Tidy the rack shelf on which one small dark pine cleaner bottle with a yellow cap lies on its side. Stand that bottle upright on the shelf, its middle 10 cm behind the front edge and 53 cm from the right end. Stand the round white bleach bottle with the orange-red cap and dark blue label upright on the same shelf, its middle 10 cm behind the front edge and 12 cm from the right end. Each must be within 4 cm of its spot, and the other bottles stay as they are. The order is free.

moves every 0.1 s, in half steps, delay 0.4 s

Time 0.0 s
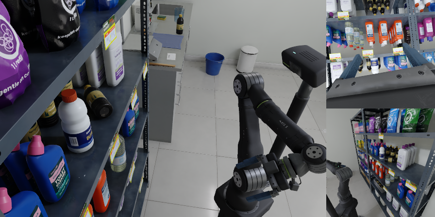C539 R572683374417556501506511401110

hold
R494498499496504502500
R485492498489510503500
R473486495483516504500
R464482494477522507500
R460480492473526509500
R459478493471528508500
R459478491471528508500
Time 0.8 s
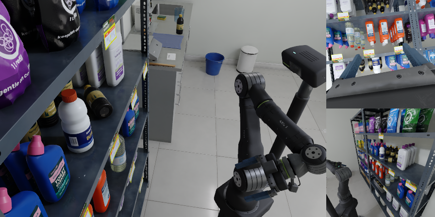C539 R569681373416555503500504400110

R458478492471528508500
R459480493473526509500
R458478492473526509500
R458480492473526509500
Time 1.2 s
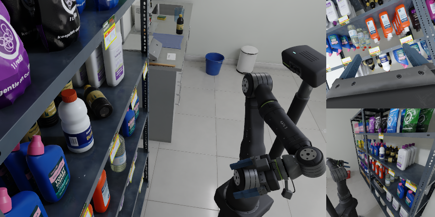C539 R560677372414551509480484403110

R457480494471526508500
R457480494471526508500
R455480496471526508500
R455480496470526510500
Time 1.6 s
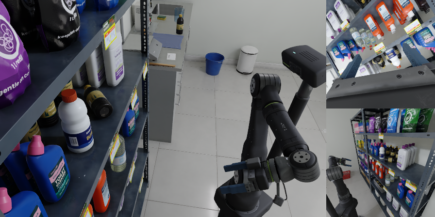C539 R552673370414548516464464414110

R456480498472526511500
R456480498471526508500
R454480502471526508500
R454480502471524508500
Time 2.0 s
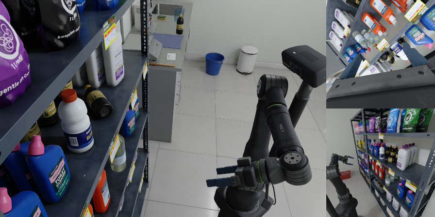C539 R544669370415547522453448429110

R454480502470524510500
R453482504470524510500
R454482506470524510500
R452482508469522509500
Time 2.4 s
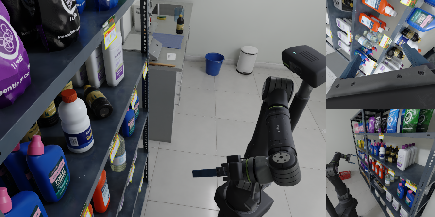C539 R534665370416547528445432451110

R453482511469522509500
R454482513471522508500
R452484512471522508500
R451484514469522509500
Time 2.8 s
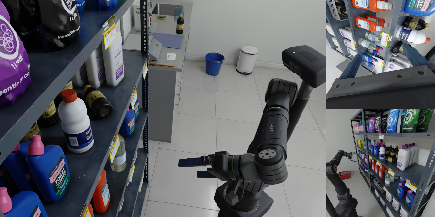C539 R523661371419549532444419480110

R453484515468522510500
R453484518468522510500
R452482520468522510500
R451484521468520510500
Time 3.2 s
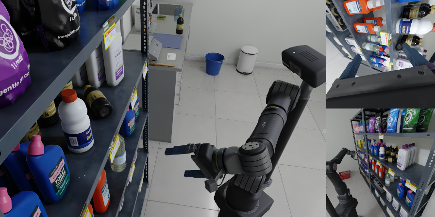C539 R513657374421551534448415507110

R452484520468520510500
R454484521468520510500
R454484521468520510500
R455482523468520510500
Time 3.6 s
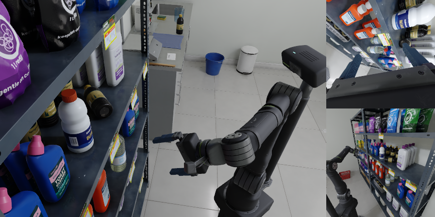C539 R503654378423554534457417535110

R453482522468520510500
R453482522468520510500
R451484521468520510500
R453484522468520510500
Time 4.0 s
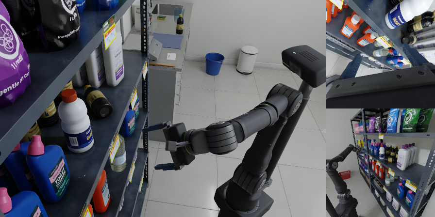C539 R495651382423556532468424556110

R451484521468520510500
R453482522469520511500
R451484521469520511500
R453484522468520510500
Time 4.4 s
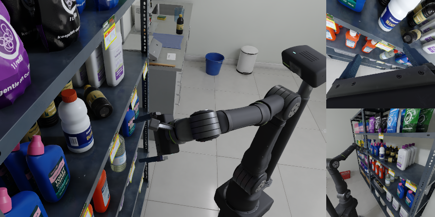C539 R485647386424558530483438576110

R451484521468520510500
R451484521469520511500
R450484523468520510500
R453484522468520510500
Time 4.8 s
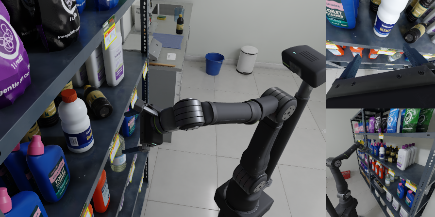C539 R475644391424558528500457590110

R453484522468520510500
R459486517473516509500
R466488516479514508500
R478492509485510505500
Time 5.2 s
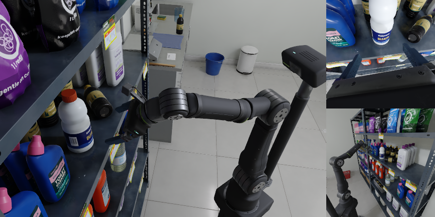C539 R463640396423559525518482597110

R490498505493504503500
hold
hold
R497500501
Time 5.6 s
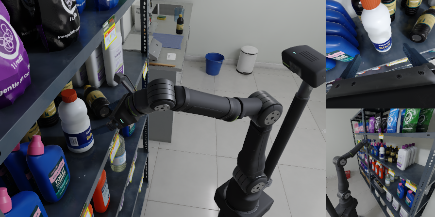C539 R456638400423559523528499596110

R480504506502500508500
R459510512504500517500
R444514517507500523500
R438512520509500527500
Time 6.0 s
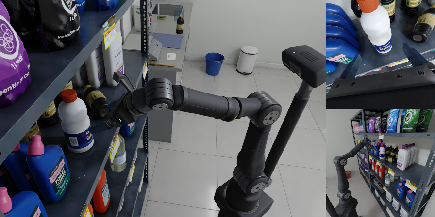C539 R456638400422559523528500596110

R433512520508500524500
R434510518505500518500
R443506516503500511500
R454502513
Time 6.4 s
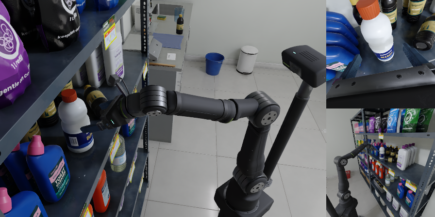C539 R448640402416548525528500596110

R459500512
R466500509
R480500506
hold
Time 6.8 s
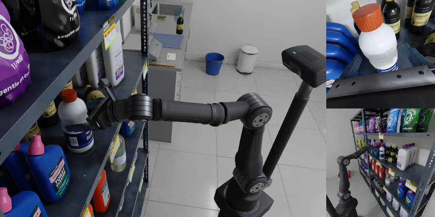C539 R435641406411538526528500596110

hold
R500500500500500500460
R500500500500500500460
R500500500500500500460
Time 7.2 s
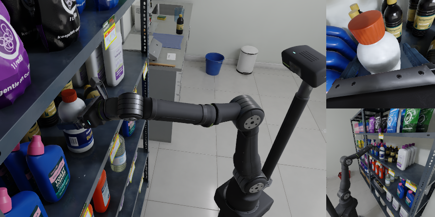C539 R429641408411537526528500596110

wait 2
R500500500500500500460
R500500500500500500490
R500500500500500500490
R500498500500500500490
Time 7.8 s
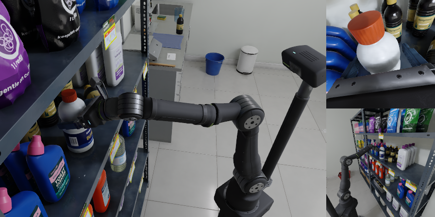C539 R429641408411537526528500596096

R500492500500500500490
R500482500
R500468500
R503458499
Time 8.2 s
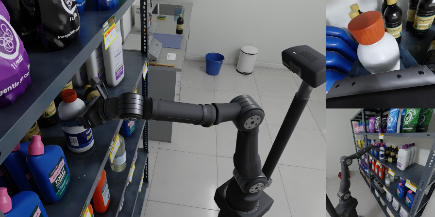C539 R429641408411537526528500596082

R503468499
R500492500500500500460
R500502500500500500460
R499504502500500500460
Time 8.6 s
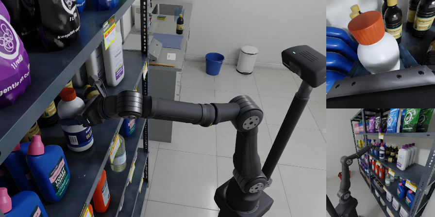C539 R429637408411537526528500596083

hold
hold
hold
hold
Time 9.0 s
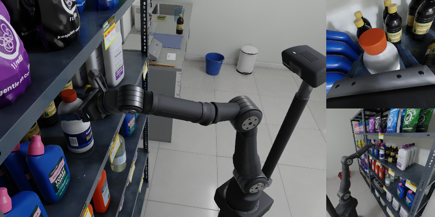C539 R429635408411537526528500596085

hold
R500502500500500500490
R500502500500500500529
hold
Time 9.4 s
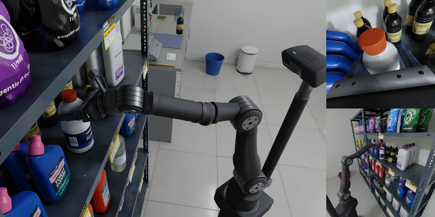C539 R429635408411537526528500596087

hold
hold
hold
hold
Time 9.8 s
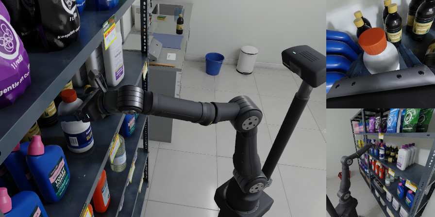C539 R429635408411537526528500596102

R500512500
R500526500
R502530501
R500528500
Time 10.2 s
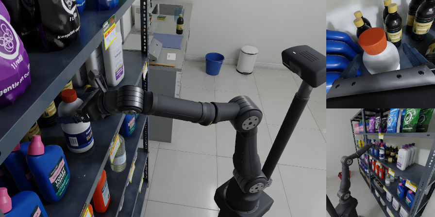C539 R429635408411537526528500596110

R500518500499500497500
hold
R500500500500500500500
R500500500500500500460
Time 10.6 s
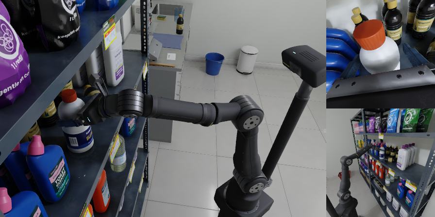C539 R429639408411537526528500596110

R500500500500500500460
R500500500500500500460
R500500500
hold
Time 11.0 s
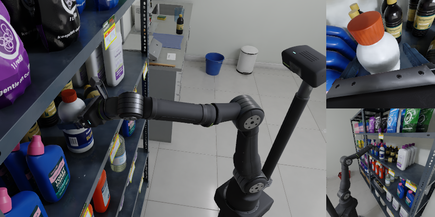C539 R429642408411538526528500596110

R500500500500500500460
R500500500500500500490
R500500500500500500490
R500498500500500500490
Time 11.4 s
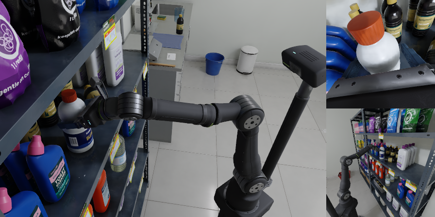C539 R429641408411538526528500596084

R500492500500500500490
R500482500
R502466501
R502456501
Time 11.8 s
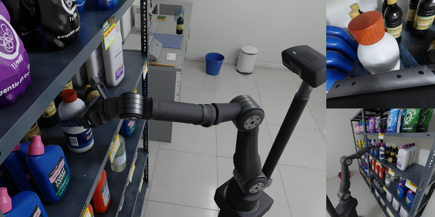C539 R429641408411538526528500596082

R502466501
hold
hold
R503494499
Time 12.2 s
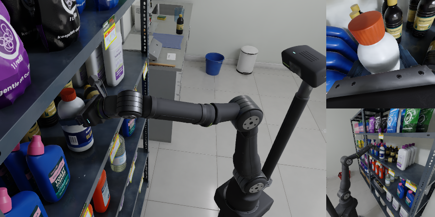C539 R429639408412539526528499596082

hold
hold
R503494499
hold
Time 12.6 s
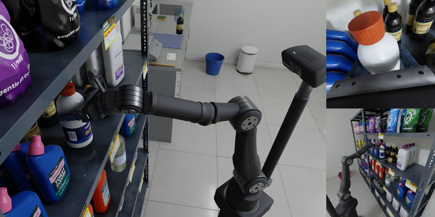C539 R429636408411538526528500596082

hold
hold
R522488514501500503500
R546480529
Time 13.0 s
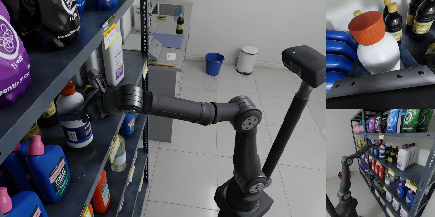C539 R429635408411538526528500596082

R573470546
R585470553499502502500
R594466561
R590470564
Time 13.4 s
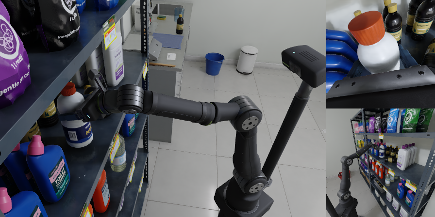C539 R432634409411537526528500596082

R582474573500502500500
R576478583500504500500
R565482595500506500500
R555484601501506503500
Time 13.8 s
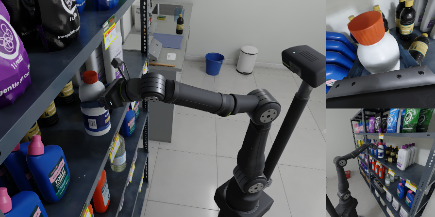C539 R449629421411537527529500596082

R541488604501508503500
R535488609500508500500
R526492613500508500500
R521492617502508501500
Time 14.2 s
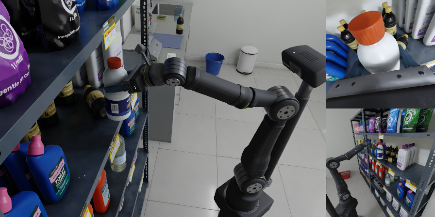C539 R463626436412537528531500595082

R515494616502510501500
R513494615500510500500
R510496612499508502500
R511496618499508502500
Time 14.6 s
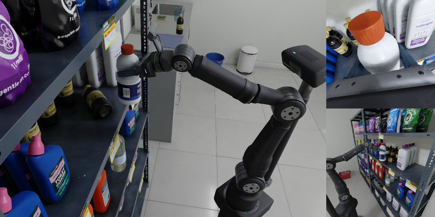C539 R470624458413537532535500594082

R508498616500508500500
R510498612502508501500
R508498611502508501500
R508498616500508500500
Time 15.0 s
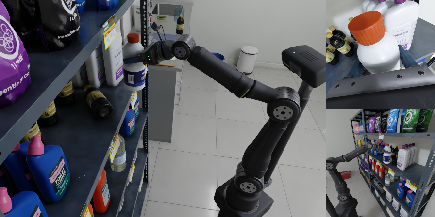C539 R473624485415537538541501591082

R503502613500508500500
R500504613501508503500
R491504612
R482504611500504500500
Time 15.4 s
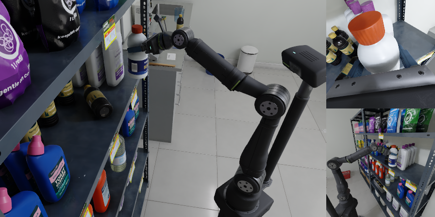C539 R475624509417537542546500589082

R468506607500506500500
R457506603
R445512595502504501500
R440520588502504501500
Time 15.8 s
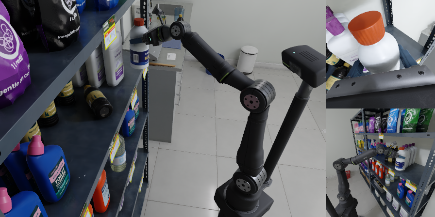C539 R474625529419537546549501587082

R437530578501504503500
R445540565501504503500
R463542540
R481540519
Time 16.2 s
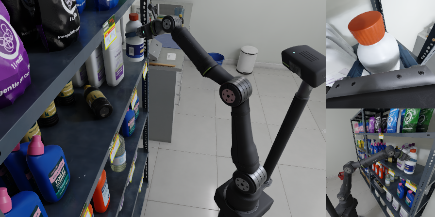C539 R464629553421538548552500585082

R496528502
R502516497
R503506495
R501506498
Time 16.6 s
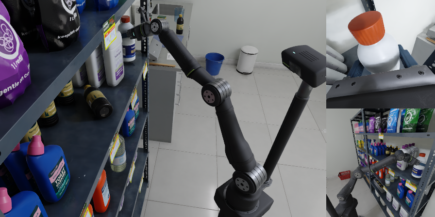C539 R454638566422537550554500584082

hold
hold
R501496498500500500500
hold
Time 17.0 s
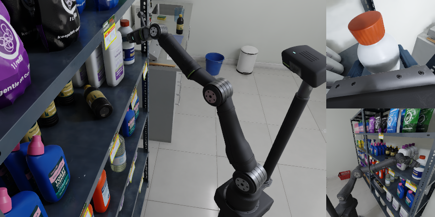C539 R454641566421536550554500584082

hold
hold
hold
hold
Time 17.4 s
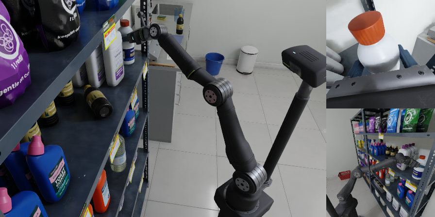C539 R454641566422536550554500584082

hold
hold
R500500500500500500528
hold
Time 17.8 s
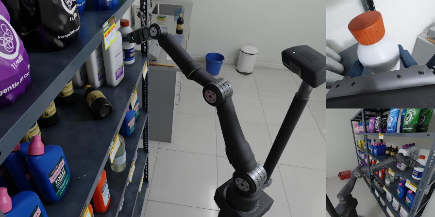C539 R454641566422536550554500584082

hold
hold
hold
hold
hold
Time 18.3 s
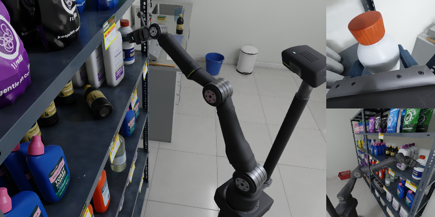C539 R454641566422536550554500584090

hold
hold
hold
R500502500
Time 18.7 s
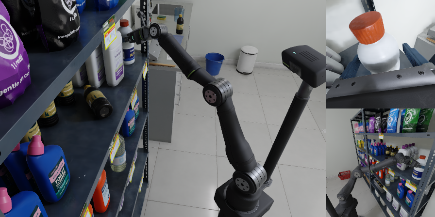C539 R454641566421536550554500584110

R499504502498500499500
hold
hold
R501498498
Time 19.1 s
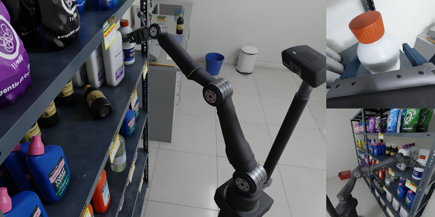C539 R454641566422536550554500584110

hold
R510500492
R528502482
R546498468501498498500
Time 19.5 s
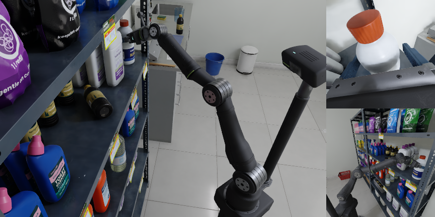C539 R454642566422537550554500584110

R553496460504496498500
R551496452509490494500
R546496446515484488500
R535498444520478484500
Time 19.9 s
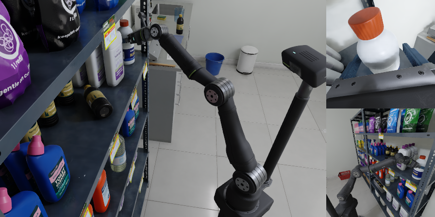C539 R458642563422537550554500584110

R526498443522476483500
R519500443522474483500
R515498443524474484500
R510500443524474484500
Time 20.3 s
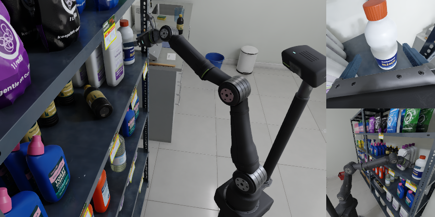C539 R467641553420537546546490588110

R508500442524474484500
R507500440524472484500
R503502438522472483500
R503500436521472485500
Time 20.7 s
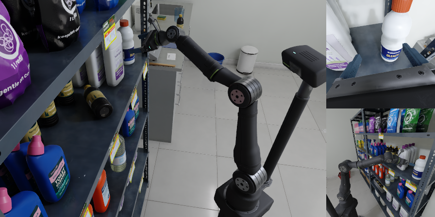C539 R471641543417540539530473592110

R502502437523472486500
R502502440523472486500
R500504436524472484500
R501502434524472484500
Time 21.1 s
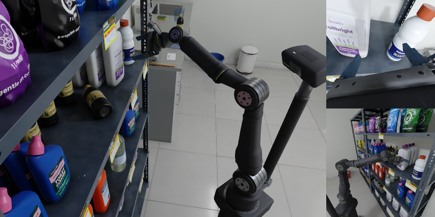C539 R472641530415543530508455589110

R502502437523472486500
R499504441523472486500
R501504439523472486500
R498504440523472486500
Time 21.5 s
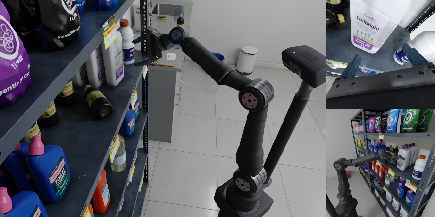C539 R472641517415548520485441579110

R497506441523472486500
R495506440525470487500
R493504444524470489500
R487504445522470488500
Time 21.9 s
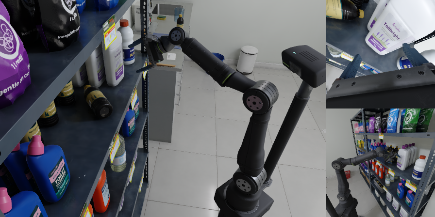C539 R473642503417555511462431561110

R486506447523472486478
R484508447523472486500
R481508448523472486500
R474508451522472488500
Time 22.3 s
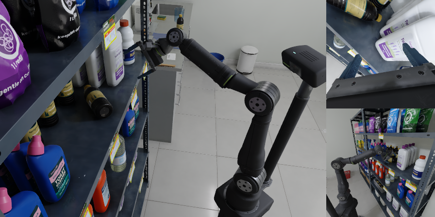C539 R471643492420560505447426542110

R473508450522470488500
R473508450524470489500
R473508452524470489500
R473508452523470486500
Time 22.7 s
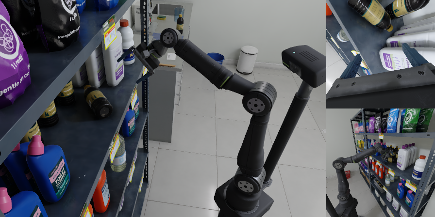C539 R467645480427568499432428514088

R472508454523472486500
R471508451524472489500
R475508454521472489500
R476508459519474488500
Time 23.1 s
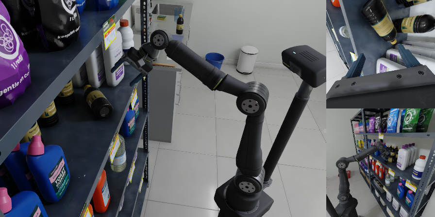C539 R462646471433574497427433490088

R480508468517480492500
R488504478510486495500
hold
hold
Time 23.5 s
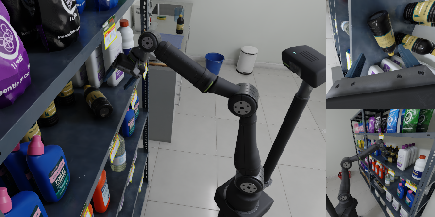C539 R457647461441580497425443465088

hold
R497504501
R489518503498498499500
R475538506498496496500
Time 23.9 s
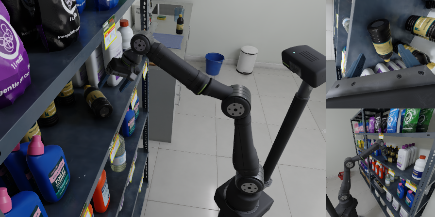C539 R454649457445583497427450453088

R462556504497496493500
R454560502498496492500
R452546508499496490500
R454530516499498487500
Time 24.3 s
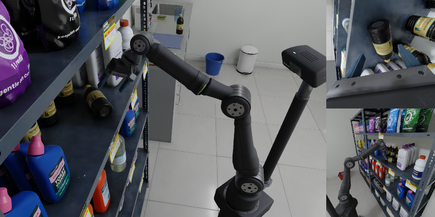C539 R453650457445583496428450453088

R459524519499500487500
R467528515501502491500
R476530508501502494500
R483530501
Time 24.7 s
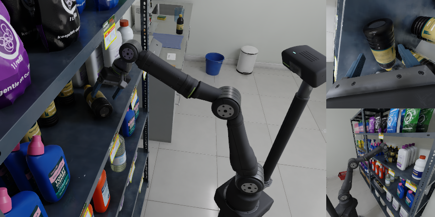C539 R444661458450586494426454451088

R488520500
hold
hold
R502500501500500500460
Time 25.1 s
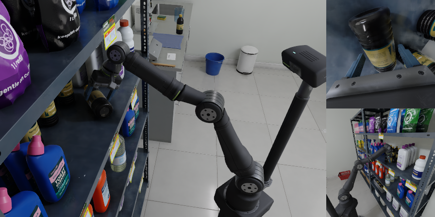C539 R437667461457590494422459452088

R502500501500500500460
R500500500500500500460
hold
R500500500500500500460
R500500500500500500490
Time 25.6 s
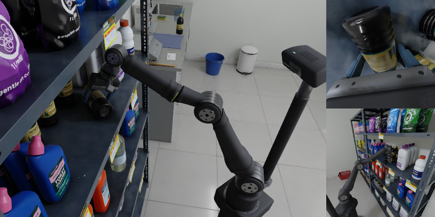C539 R436669461457590494422459452088

R500498500500500500490
R500492500500500500490
R502482501500500500490
R507468500
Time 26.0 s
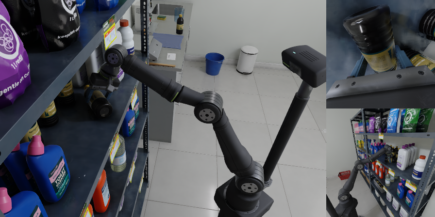C539 R436669461456590494423459452068

R513462499
R511470497
R506484499
hold
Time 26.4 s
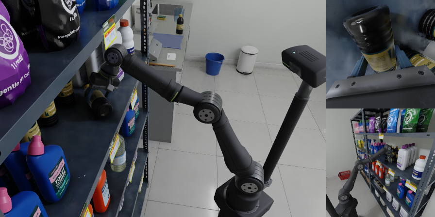C539 R436668461457590494422460452068

hold
hold
hold
R497498501506502506500
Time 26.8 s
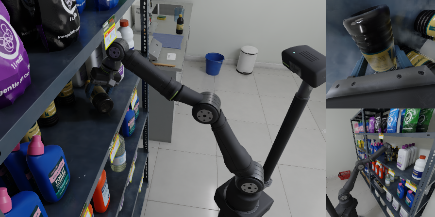C539 R438662461457590494422459452068

R493498503511502512500
R493492503520504517500
R494486506528506520500
R497476501532508520500
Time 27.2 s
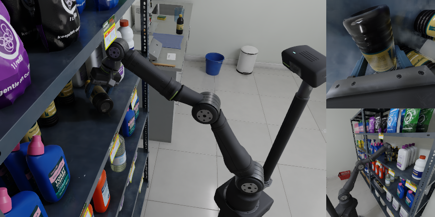C539 R438663461456590494423459452068

R499470502532508520500
R501470503533510519500
R504470505533510516500
R503474502534508514500
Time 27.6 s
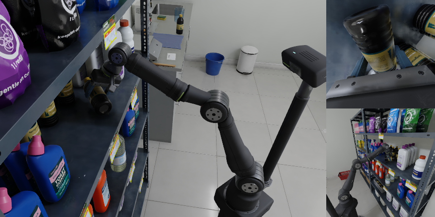C539 R436661462446584510426458448068

R505474503536508513500
R505478503536510513500
R505478503535508512500
R505480503535508512500
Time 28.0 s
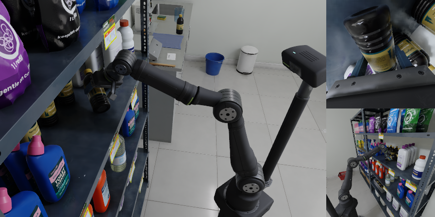C539 R436657462439573530427462444068

R505482503536508513500
R506484501536508513500
R506482501535506515500
R506484501534506514500
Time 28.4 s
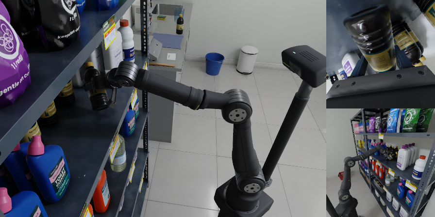C539 R437652463435555552426471439068

R508486503535506512500
R508488503537506512500
R507490504536506513500
R506494506536508513500
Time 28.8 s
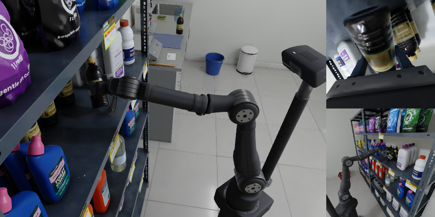C539 R438649464434536566426479437068

R507496504536506511500
R506500499534504510500
R505504496530502509500
R501516494521500508500
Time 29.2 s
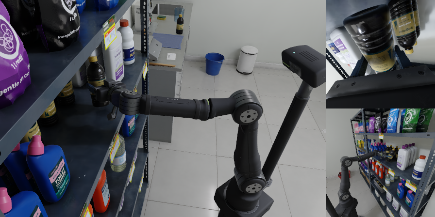C539 R439647465435512575424488436068

R500524496513500506500
R501524498
R500520500
R502512501
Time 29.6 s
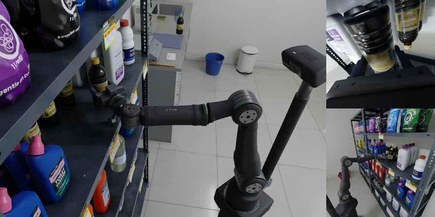C539 R440648464437488577423499436068

R500504500
hold
hold
R500498500500500500500
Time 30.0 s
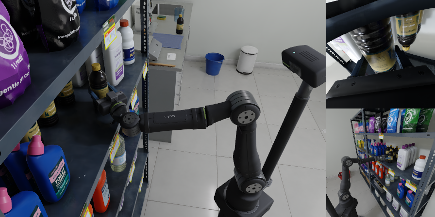C539 R440652464437483576423499436068

hold
hold
hold
R500500500500500500540
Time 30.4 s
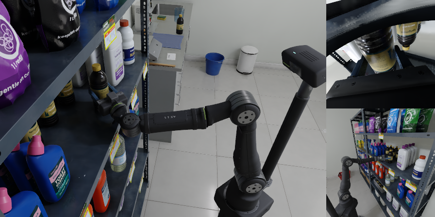C539 R440652464437483576423499436068

R500500500500500500540
R500500500500500500540
R500500500500500500540
R500500500500500500532
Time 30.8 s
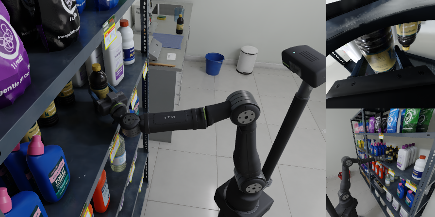C539 R440652464437483576423500436068

hold
hold
hold
R503500495
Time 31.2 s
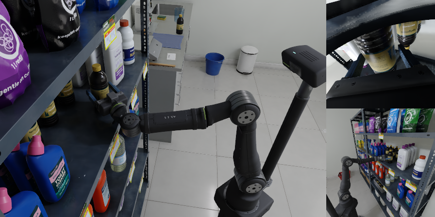C539 R440652464437483576423500436099

R514500481
R528498466
R540494452
R547488440
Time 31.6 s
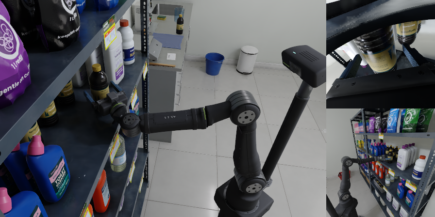C539 R440652464437483576423500436110

R554484432
R560484431
R560484431
R557484436
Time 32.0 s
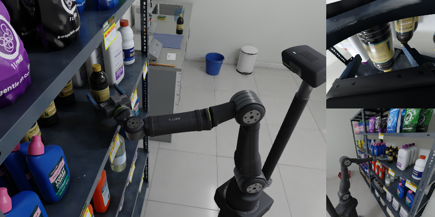C539 R447651456437483576423500436110

R545488448
R531492465
R516496482
hold
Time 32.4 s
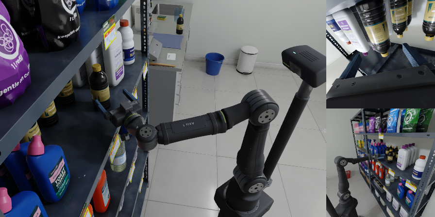C539 R459648441437483576423500436110

hold
hold
hold
hold
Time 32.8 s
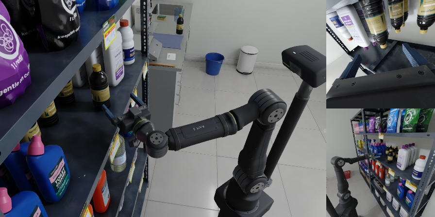C539 R464646435437483576423500436110

hold
hold
hold
hold
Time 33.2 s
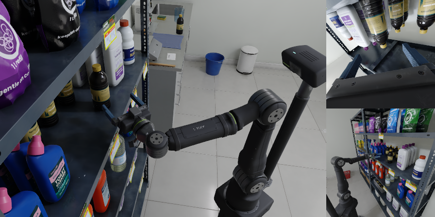C539 R464646435437483576423500436110

hold
hold
hold
hold
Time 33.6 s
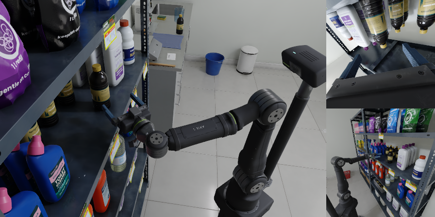C539 R464646435437483576423500436110

done
